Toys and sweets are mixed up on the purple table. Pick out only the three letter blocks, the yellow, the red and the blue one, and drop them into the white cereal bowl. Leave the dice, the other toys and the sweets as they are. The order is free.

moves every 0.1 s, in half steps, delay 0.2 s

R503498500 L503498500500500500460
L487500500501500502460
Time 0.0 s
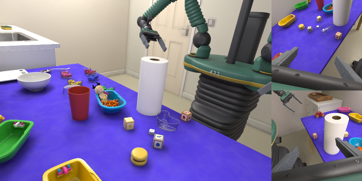C522 R534541513532548418411486457110e571458559 L623555402425566495528539588110e673451456

L465504497504500505460
L437512493506502505500
L417516490509500508500
L403518491512498509500
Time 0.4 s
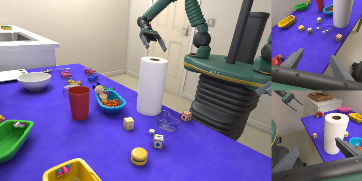C522 R534541513532547418411486457110e571459559 L615556401423564498528537589068e672452452

L398520495510498507500
L399522499510496507500
L400522504510492507500
L399524507512490506500
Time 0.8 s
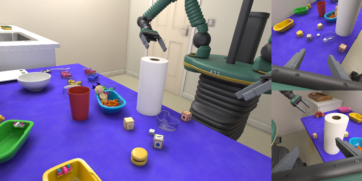C522 R534541513532548418411486457110e571458559 L594561400420560502525530592068e666456440

L399524509511490504500
R501496502 L400524511511488504500
L401524513510488503500
L401526515511486501500
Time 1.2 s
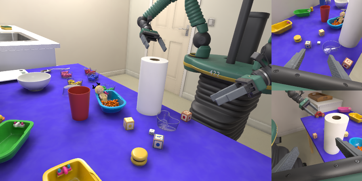C522 R534541513532548418411486457110e571458559 L572567402418557502518523596068e657462432

L402524517511484501500
L402524517511484501500
L402524517510484500500
L401524515510484500500
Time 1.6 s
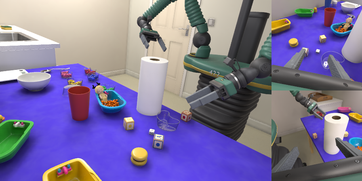C522 R534541513532548418411486457110e571458559 L551573405418557499508514599068e646470427

L401522515510484500500
L401522513509484498500
L401522513509484498500
L406524512509486498500
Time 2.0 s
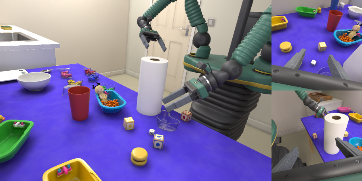C522 R534541513532548418411486457110e571458559 L529579408419558494498507600068e632478428

L412526510509486498500
L430524508506488498500
L454520505
L478510501500496500500
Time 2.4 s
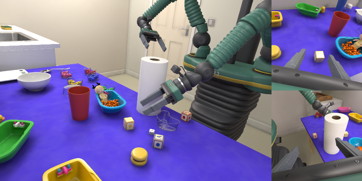C522 R534541513532548418411486457110e571458559 L510586411421560491489500599068e619489431

L496502498
hold
hold
hold
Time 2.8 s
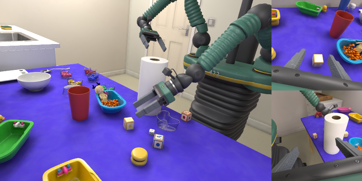C522 R534541513532547418411486457110e571458559 L507587411421560490487500599068e616492433

hold
hold
L504494499
hold
L504494499
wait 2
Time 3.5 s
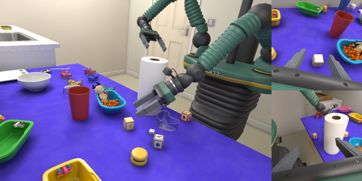C522 R534541513532547418411486457110e571458559 L508587411421560490487500599068e616491433

L494512502
L485530504
L476548505501498502500
L474558505
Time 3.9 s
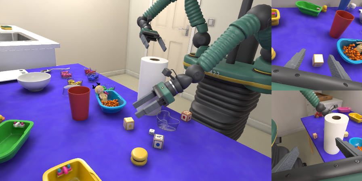C522 R534541513532547418411486457110e571458559 L506590411421560490487500599068e614494433

L476554508
L479544506
L486530505
L492520503
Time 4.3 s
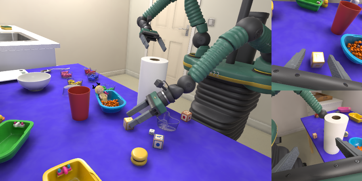C522 R534541513532547418411486457110e571458559 L500602413421560490486499599068e608506434

hold
L501500502
L503496500
L503496500500500500460
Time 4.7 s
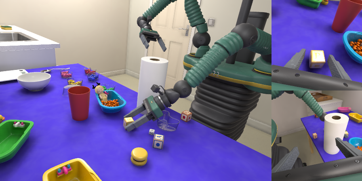C522 R534541513532547418411486457110e572458559 L499605413421560489486499599068e607509435

L504496499500500500460
L504496499500500500460
L503496500498498501460
L503496500498500501464
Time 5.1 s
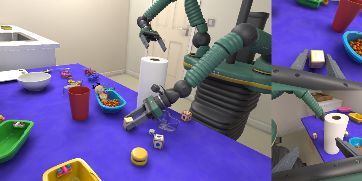C522 R534541513532547418411486457110e572458559 L499605413421560489486500599037e607509435

L503496500500500500500
hold
hold
L503474498
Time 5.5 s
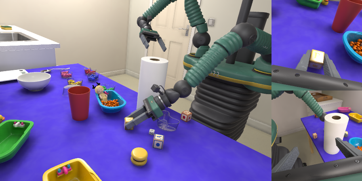C522 R534541513532547418411486457110e571458559 L499605413421560489486500599036e607509436

L504450492
L510426480
L516410465
L520404454500494500500
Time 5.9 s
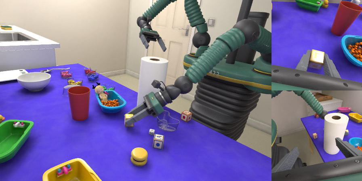C522 R534541513532547418411486457110e571458559 L499597411421560488486500599036e610503434

L523408445501488502500
L525410441500484503500
L525412438498480501500
L523414437500480500500
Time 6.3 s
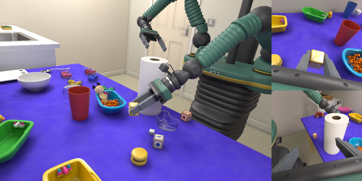C522 R534541513532547418411486457110e571458559 L503578400421559483478500598036e618491431

L519418443500482500500
L514432456498488501500
L509450473498494501500
L505472486
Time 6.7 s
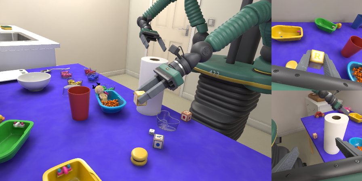C522 R534541513532547418411486457110e571458559 L507561388424559473467500594036e623483432

hold
L502498499
hold
hold
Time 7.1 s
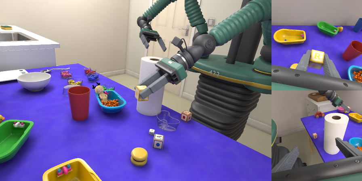C522 R534541513532547418411486457110e571458559 L507558387424559472466500594036e624482431

B501498499
B505493496
B510485493
L497498502500498500500 B514477489
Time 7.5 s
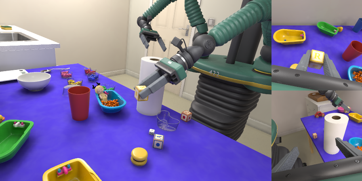C522 R533541514532548418411485457110e570458560 L506558387424558473466500594036e622482432

L492500506 B518470486
B522463483
B526457480
B529453477
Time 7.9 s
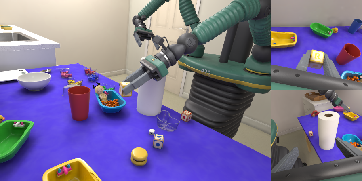C522 R519541523528548417409486461110e558459568 L487558397423558475470500595036e604482438

B531449475
B533445473
B535443472
B536441472
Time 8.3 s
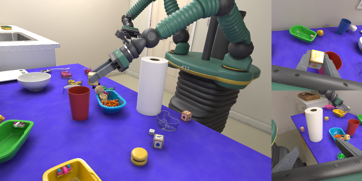C522 R495541541522548415406486468110e537459583 L453558419421559481477500597036e574482450

B536440471
B536440471
B535442472
B533445474
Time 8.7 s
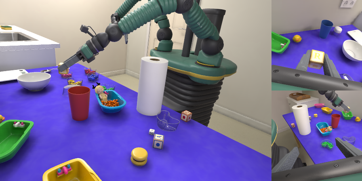C522 R468541565514548413404486476110e514458602 L415559446420559488485500599036e539482467

B531449475
B529453477
B526458479
B523463482
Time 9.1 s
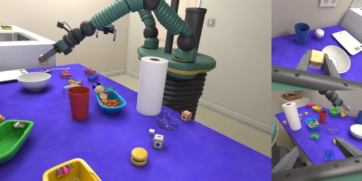C522 R446541588508547412402486484110e496458621 L385559474419559494493501600036e510482484

B519470485
B514477489
B509484492
B505491496
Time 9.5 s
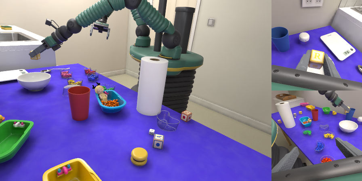C522 R434542602504547412402486488110e485458632 L367559491419559498497501600036e493482495

hold
hold
hold
hold
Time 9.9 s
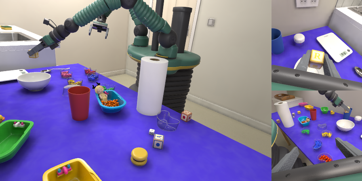C522 R433541604503547412402486489110e484458634 L365558493419559498498500600036e491482497

hold
hold
hold
hold
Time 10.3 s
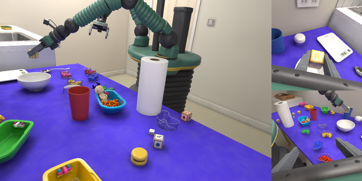C522 R433541604503548412402486489110e483458635 L365558493419559499498500600036e491482497

hold
hold
L497518498
L490544501501500498500
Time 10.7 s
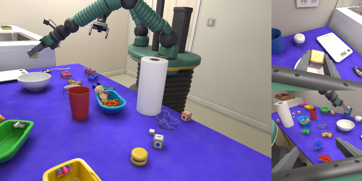C522 R433541604503547412402486489110e483458635 L365558494419559498498500600036e491482497

L481574500501500496500
L477594499500502493500
L477604499500502493500
L481602500500502493500
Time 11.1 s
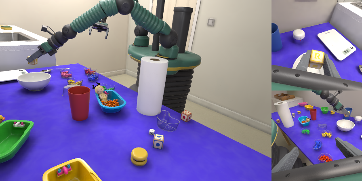C522 R433541604503547412402486489110e483458635 L361573494421561499499500600036e484493496

L487590501
L491574499
L496552499
L500534500500498500517
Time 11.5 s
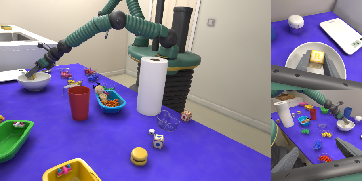C522 R433541604503548412402486489110e483458635 L357593494423564500500500600036e478510495

L503516499
L503502499500500500500
hold
hold
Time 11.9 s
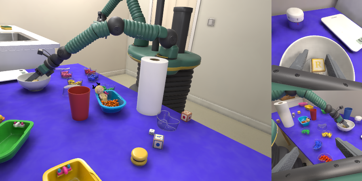C522 R433541604503547412402486489110e483458635 L357598494424564500499500600053e477514496

L506498499
hold
hold
L503496499
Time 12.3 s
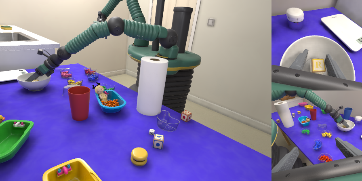C522 R433541604503547412402486489110e483458635 L357598494424564500500500600053e477514496

L504492501
L514476497
L527454491499496502500
L545434479501492503500
L561424468501488503500
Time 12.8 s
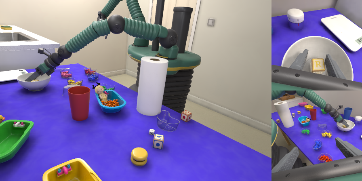C522 R432541604503547412402486489110e483458635 L359594493423564499499500600053e478508497

L573424457499484502500
L579428449499482502516
L582434444501482503500
L584440440501482503500e541432536
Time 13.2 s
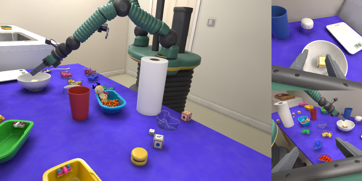C522 R433541604503547412402486489110e483458635 L373579485422562491488500599057e485486505

L584446440499482502500
L584448440499486502500
L588452438499488502500
L591458438500492500500
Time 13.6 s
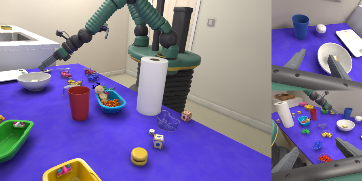C522 R433541604503547412402486489110e483458635 L390567473422560481476500597069e495473510

L591462438500494500500
L591466438
L593470439
L593474439500502500500
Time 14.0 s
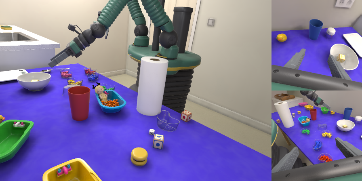C522 R433541604503547412402486489110e483458635 L409559460423560478472500596069e507463506

L593474439500504500500
L592476436500504500500
L590478435500504500500
L590478435500504500500
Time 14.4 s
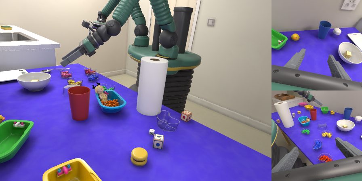C522 R433541604503547412402486489110e483458635 L428554447422559479473500596069e520458501

L590478435
L590476435500502500500
L590478435
L590480435499502502500
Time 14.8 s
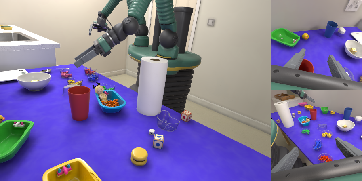C522 R433541604503547412402486489110e483459635 L447550433422559480475500597069e527456497

L591480437
L594482440
L598484442
L598486445501498503500
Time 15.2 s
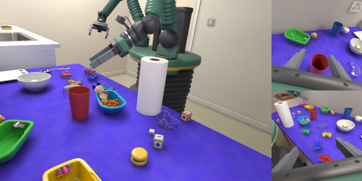C522 R433541604503547412402486489110e483459635 L466546420421558481476500597069e532456492

L598488449
L602494454499496502500
L606498459499494502500
L607502467499494502500
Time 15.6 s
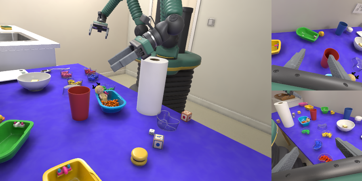C522 R433541604503547412402486489110e483459635 L487544409421557479475500597069e536458486

L608508477500492500500
L609514487500490500500
L608520499499488502500
L608528511500488500500
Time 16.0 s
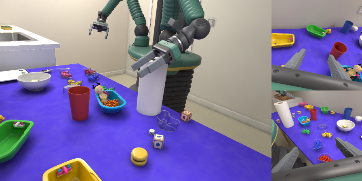C522 R433541604503548412402486489110e483459635 L509546404422557475469500595069e542460480

L602536523500486500500
L598540533500484500500
L591544543501484498500
L588546548501484498500
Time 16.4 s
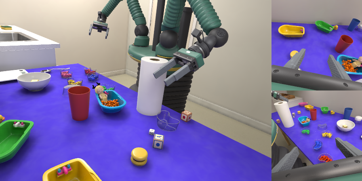C522 R433541604503548412402486489110e483459635 L531554408424556466459500591069e549462477

L583550552501484498500
L580552557501484498500
L576554559501484498500
L575556561501484498500
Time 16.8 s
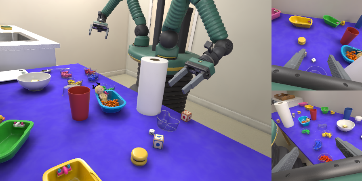C522 R433541604503548412402486489110e483459635 L549564418430557457448500586069e556465474

L571558563503484499500
L567558565503484499500
L561560564501484498500
L554560559502484497500
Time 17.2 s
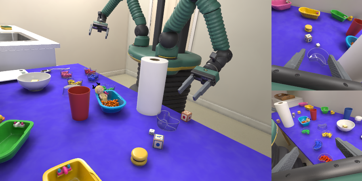C522 R433541604503548412402486489110e483459635 L563577431435557450438500579069e567471468

L538550544503488499500
L523536527501494498500
L508520513501498498500
hold
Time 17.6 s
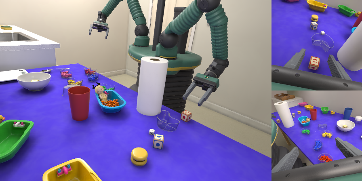C522 R433541604503548412402486489110e483459635 L572588441441558444432500573069e577480464

hold
hold
hold
L502498501
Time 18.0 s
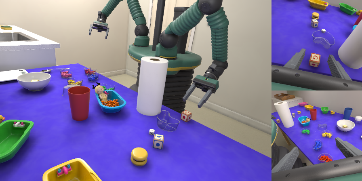C522 R433541604503548412402486489110e483459635 L572589441441559445431500573069e577481463

L501498503
L499498504
L501498503
hold
hold
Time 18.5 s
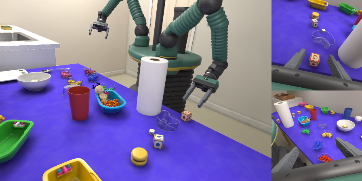C522 R433541604503548412402486489110e483459635 L572589442441559445431500573069e578481463

hold
L495512497
L491528492
L487544484500502500500
L481552481
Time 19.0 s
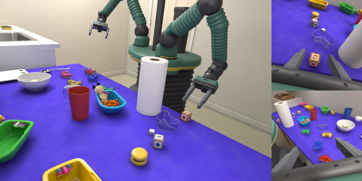C522 R433541604503547412402486489110e483459635 L571592441441559445432500573069e578483462

L480548482e499544473
L485538486
L489528491
L494518494
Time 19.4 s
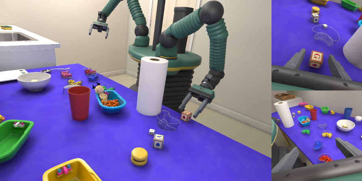C522 R433541604503548412402486489110e483459635 L567602437440559445432499574069e579492456

R501498503 L498508499
hold
hold
L499496502500500500460
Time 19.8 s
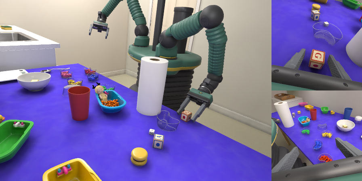C522 R433541604503548412402486489110e483459635 L567605436440559445432500574069e579495455

L499496502500502500460
L500498500500502500460
L502498501500500500460
L502498501500498500464
hold
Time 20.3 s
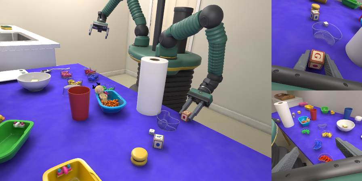C522 R433541604503548412402486489110e483459635 L566605436440559446433500574036e579495455

L502498501500500500500
hold
hold
L495472497500502500500
L488444490500504500500
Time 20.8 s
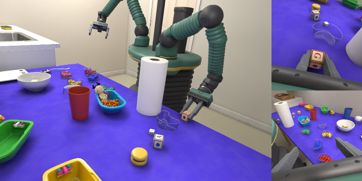C522 R433541604503548412402486489110e483459635 L567605436440559445432500574036e579495455

L471424474499510502500
L454418461498516503500
L440424446495522504500
L431436441495524504500
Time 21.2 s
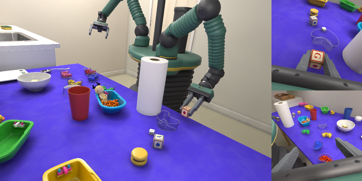C522 R433541604503548412402486489110e483459635 L562594432437558448436499577036e570482460

L425446439497526505500
L420454440497526505500
L416460443497526505500e454496497
L413462446497526505500
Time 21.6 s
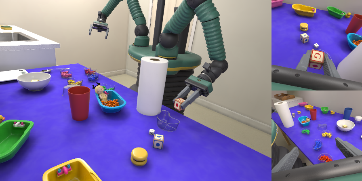C522 R433541604503548412402486489110e483459635 L547581419428556460451500587036e560475463

L409466453498526503500
L405468459498524503500
L402470467498522503500
L399472475498522503500
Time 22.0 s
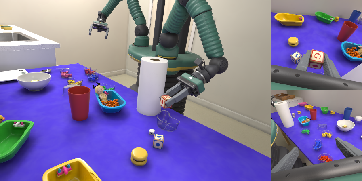C522 R433541604503548412402486489110e483459635 L528574408420554474469500595036e551476462

L394472486498520503500
L393470499499516502500
L394470512500514500500
L397472523500512500500
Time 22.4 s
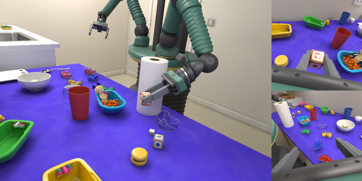C522 R433541604503548412402486489110e483459635 L506569403415552487485500599036e543476462

L399474534500508500500
L399474542498506499500e455476535
L403474546499506497500
L404476552
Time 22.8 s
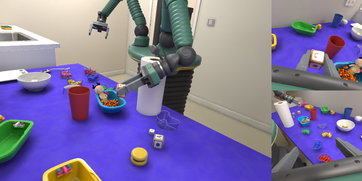C522 R433541604503548412402486489110e483459635 L484564408415552494492500600036e534471468

L408478557501502498500
L410480561499500497500
L412480565499500497500
L413482567499500497500
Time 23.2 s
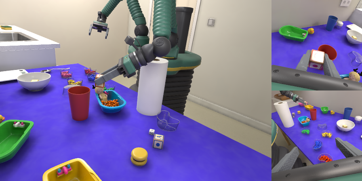C522 R433541604503548412402486489110e483458635 L463560419416554496495500600036e528466477

L415484569501500496500
L416486570501498496500
L416486570
L417490572499498497500
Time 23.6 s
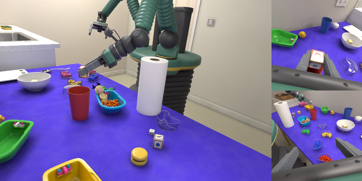C522 R433541604503548412402486489110e483458635 L444557433418557495494500600036e523462486

L418492571501498496500
L418496571
L418500571
L416506570498500499500
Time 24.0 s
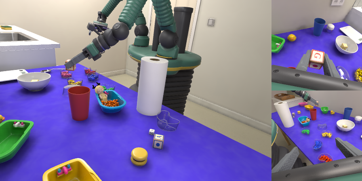C522 R433541604503548412402486489110e483458635 L426556448419559494493500600036e519461493

L416514570
L417520568500502500500
L420528565
L422536564500502500500
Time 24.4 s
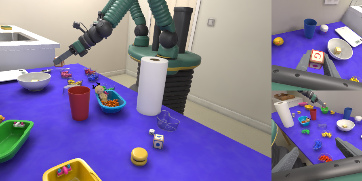C522 R433541604503548412402486489110e483458635 L408559463420560495494500600036e510465497

L427542565
L429544566500500500500
L432542568500496500500
L432540571499492497500
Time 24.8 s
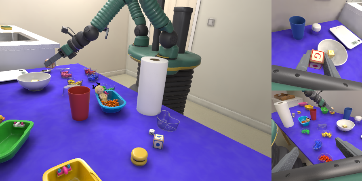C522 R433541604503548412402486489110e483458635 L391567478420560496495500600036e497473502

L438538569499490497500
L444536564499490497500
L456530545498492499500e462550566
L471522526498494499500e473540549
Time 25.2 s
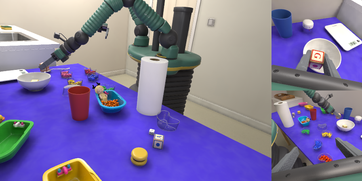C522 R432541604503548412402486489110e483458635 L377577493422563492490500599036e486483515

L487510508
L498500499
hold
hold
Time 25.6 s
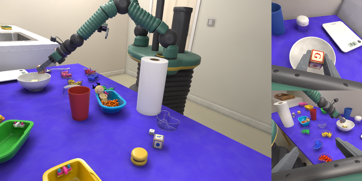C522 R432541604503547412402486489110e483458635 L371582498424563489486500599036e482488521

hold
hold
L502496497
L503494495
hold
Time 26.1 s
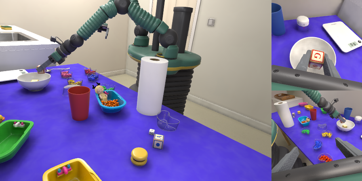C522 R433541604503547412402486489110e483458635 L371581498423563489486500599036e482488521

hold
hold
L501516498
L499536497e483534515
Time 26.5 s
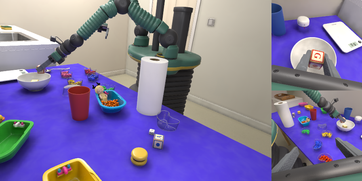C522 R433541604503547412402486489110e483458635 L371581497423563489486500599036e482488520

L498550496500498500500e479544517
L498552496501498498500e480546513
L501544496e483540511
L503528499500500500517e488528507
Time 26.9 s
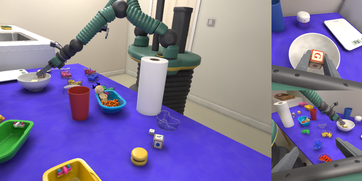C522 R432541604503547412402486489110e483458635 L370591497424564489485500599036e479496523

L503510499
hold
hold
L503498499
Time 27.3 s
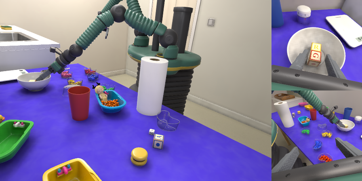C522 R433541604503547412402486489110e483458635 L370595497424564489485500599053e477499524

hold
hold
hold
L510474495
L520452487
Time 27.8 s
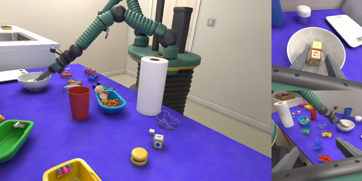C522 R433541604503547412402486489110e483458635 L370595497424564489485500599053e477499524

L530434465501500498500
L538428441
L544430421502502497500
L549440415501502496516
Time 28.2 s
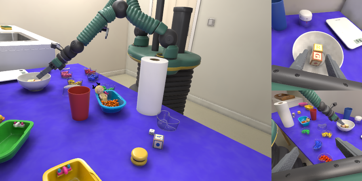C522 R432541604503547412402486489110e483458635 L374585492424565489485500599053e483488517

L553446411
L560452415501502498500
L565456418e569468402
L571460420e572472416
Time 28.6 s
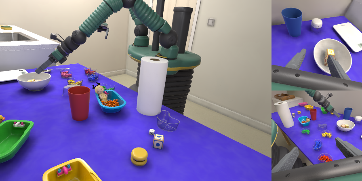C522 R433541604503547412402486489110e483458635 L384574475426566489486500599069e494477499

L579466423501502503500e567472441
L585472429e563472462
L587474433499502504500
L589478436
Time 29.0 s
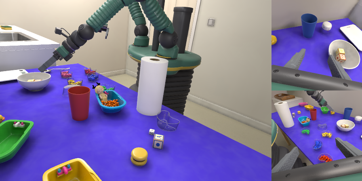C522 R433541604503547412402486489110e483458635 L399566458425565490487500599069e508470486

L593480439501502506500
L594482440501502506500
L594484440499502504500
L596486441499502504500
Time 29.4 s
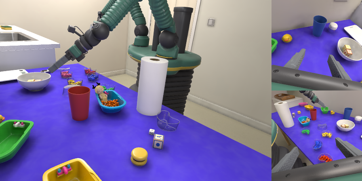C522 R433541604503547412402486489110e483459635 L417561445423563491488500599069e520465483

L597488444501502506500
L597492444501502506500
L595494442499504504500
L595498442499506504500
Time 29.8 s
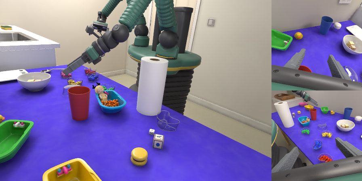C522 R433541604503547412402486489110e483459635 L437559433420560492489500599069e529463481

L596506441501506503500
L595512442501508503500
L594518444500508500500
L593522446500508500500
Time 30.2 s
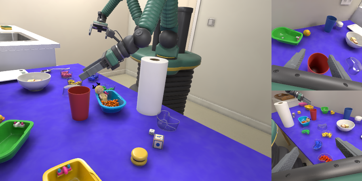C522 R433541604503547412402486489110e483459635 L457559420418558495493500600069e535466474

L593528449500508500500
L594532451500506500500
L594534454500506500500
L597534458499504497500
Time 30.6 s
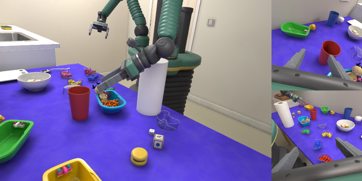C522 R433541604503547412402486489110e483459635 L477565409418558500499500600069e542473464

L598532463498504499500
L599530465500502500500
L598532466
L600532467500500500500
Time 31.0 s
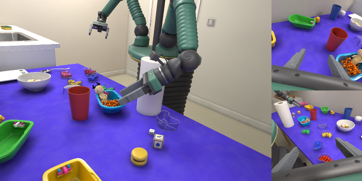C522 R433541604503548412402486489110e483459635 L497573400419558502503500600069e550482456

L599532469
L601534470499500502500
L597536472
L586536475
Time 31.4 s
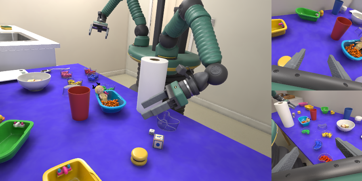C522 R433541604503548412402486489110e483459635 L518580393419558503503499600069e560494450

L561532483
L535528490
L515514495
hold
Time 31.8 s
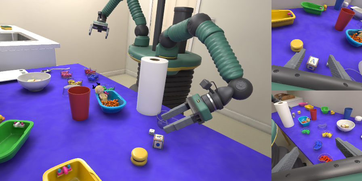C522 R433541604503548412402486489110e483459635 L534588388418557503503499600069e567507447

hold
hold
L501496503
hold
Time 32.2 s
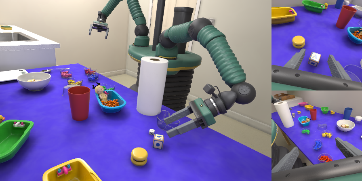C522 R433541604503548412402486489110e483459635 L535590387418557503503500600069e568507447

L499496504
hold
L499496504
hold
hold
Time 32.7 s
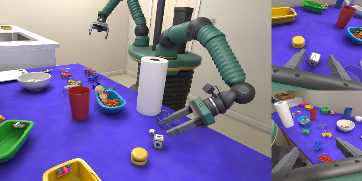C522 R433541604503548412402486489110e483459635 L535590388418557503503500600069e567507447

hold
L493508503501502503500
L486524503
L477540502500504500500
L471546500498506499500
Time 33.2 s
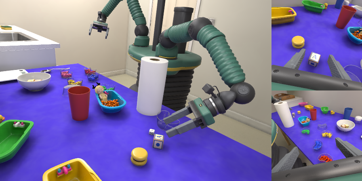C522 R433541604503548412402486489110e483459635 L534591388418557504504499600069e567510446

L472546503
L478538505
L486526503
L491514503
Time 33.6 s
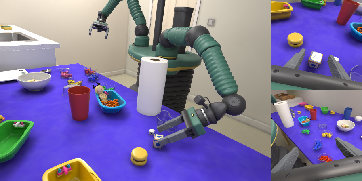C522 R433541604503548412402486489110e483459635 L528601388418557506507500600069e565517444

L495504504
hold
hold
L502496501500500500460
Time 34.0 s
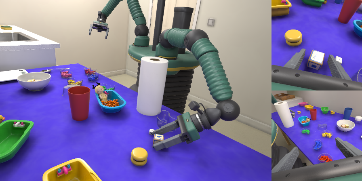C522 R433541604503548412402486489110e483459635 L526605388418557506507500600069e565518444

L503496502500500500460
L502498504500500500460
L501496503500500500460
L501496503500500500464
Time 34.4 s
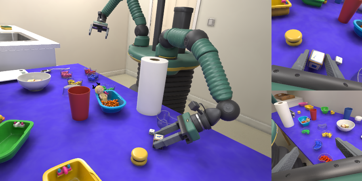C522 R433541604503548412402486489110e483459635 L526605388418557506507500600036e565519444

hold
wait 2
L497472505
L487446508
L469424518
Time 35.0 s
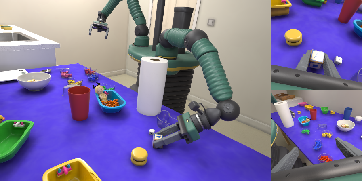C522 R433541604503548412402486489110e483459635 L526605388418557506507499600036e564517444

L450416529500500500500
L432420539
L418432545e451418528
L413442546500500500500
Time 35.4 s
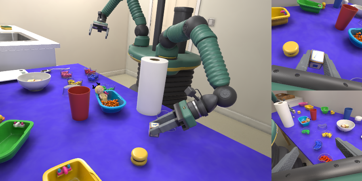C522 R433541604503548412402486489110e483459635 L518590392418557505506500600036e559498448

L412448548
L412452550
L412452550502498501500
L413452553
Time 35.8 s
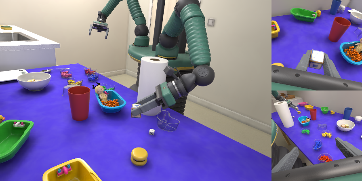C522 R433541604503548412402486489110e483459635 L499578401418558504505500600036e549483456

L415452554
L415450554499500502500
L415450557499498502500
L414454559
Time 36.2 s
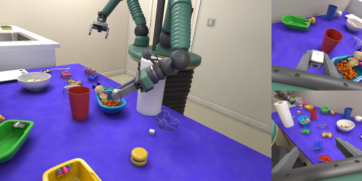C522 R433541604503548412402486489110e483458635 L481569412418557504504500600036e542472465

L416460560
L413468560499498502500
L412474562
L412484562500498500500
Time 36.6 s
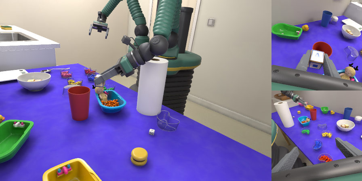C522 R433541604503548412402486489110e483458635 L462561424418557502503500600036e536465475

L410492561500498500500
L409500560500496500500
L410506561
L410510561501496498500
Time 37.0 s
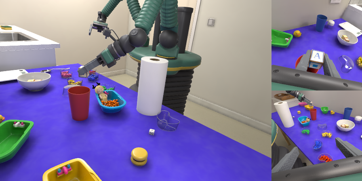C522 R433541604503548412402486489110e483458635 L443558437418557501501500600036e530463480

L410510558
L410514558498496499500
L411516559
L412518557498498499500
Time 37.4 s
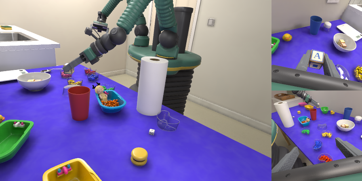C522 R433541604503548412402486489110e483458635 L423561450418558499499500600036e521465482

L411518556501498498500
L412520557501496498500
L412522557
L412522557498498499500
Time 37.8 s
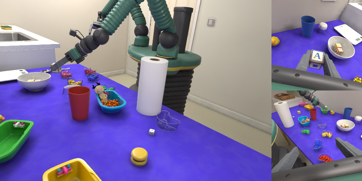C522 R433541604503548412402486489110e483458635 L404566462419559498498500600036e509471485

L411522556498498499500
L411522556
L415524554498498499500
L417526554
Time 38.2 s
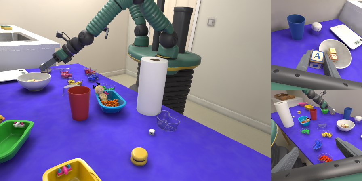C522 R433541604503548412402486489110e483458635 L385572475421561497496500600036e495480491

L423526548500496500500
L442522534
L464516519
L484506506499500502500
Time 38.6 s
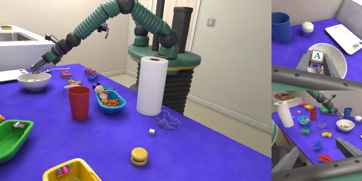C522 R432541604503548412402486489110e483458635 L367578487422562496495500600036e484492498

hold
hold
hold
hold
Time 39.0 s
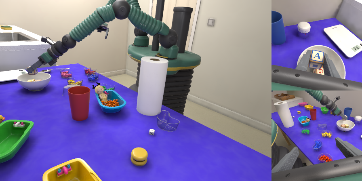C522 R433541604503547412402486489110e483458635 L364580488421562495494500600036e483494499

hold
L504498498
L505498496
hold
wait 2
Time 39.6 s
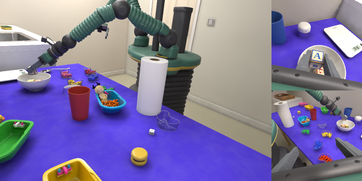C522 R433541604503547412402486489110e483458635 L364580488421562495494500600036e483494499

L499512497
L499528494
L497542493
L499548494
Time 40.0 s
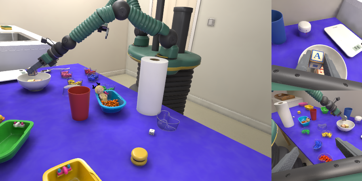C522 R433541604503547412402486489110e483458635 L364583487421562495494500600036e482497499

L499538497
L501524498499500502514
L503508499
L504500501500500500500
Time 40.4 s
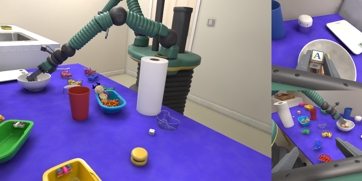C522 R432541604503547412402486489110e483458635 L363592487421561495494500600044e479503500

hold
hold
hold
L506484499500500500507
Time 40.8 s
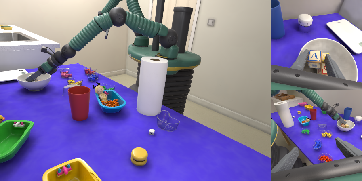C522 R433541604503547412402486489110e483458635 L363592487421561495494500600050e479503500

L512470500500500500521
L522452500
L532438502501500503525
L547428505
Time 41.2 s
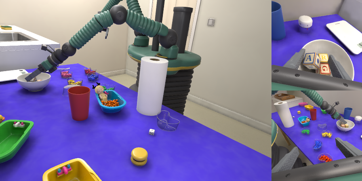C522 R432541604503547412402486489110e483458635 L365587487421561495494500600071e481498500

L561424506501500503526
L569426504499500504500
L572432506499500504500e553426513
L575440506501500503500e556434510
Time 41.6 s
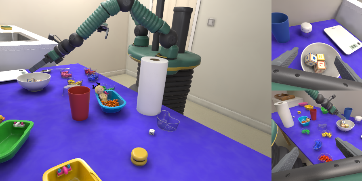C522 R433541604503547412402486489110e483458635 L376572488419559495494500600110e489481506

L573450505e553442511
L560464503502500501500e542458508
L543478504
L523492501
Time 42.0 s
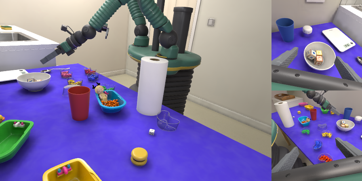C522 R433541604503547412402486489110e483458635 L390562489418557495494500600110e500468508

hold
L503498499
hold
hold
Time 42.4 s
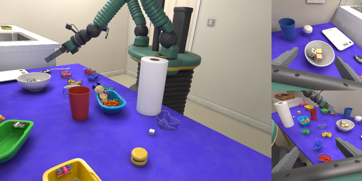C522 R432541604503547412402486489110e483458635 L393561489418557495494499600110e502467508

hold
hold
hold
hold
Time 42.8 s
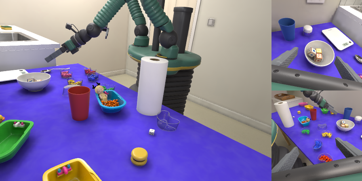C522 R433541604503547412402486489110e483458635 L393561489418557496494499600110e502466508

hold
hold
hold
hold
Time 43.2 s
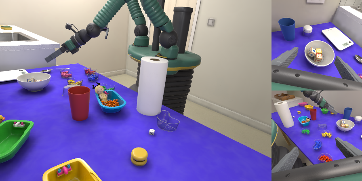C522 R433541604503547412402486489110e483458635 L393561489418557496494499600110e502467508

done
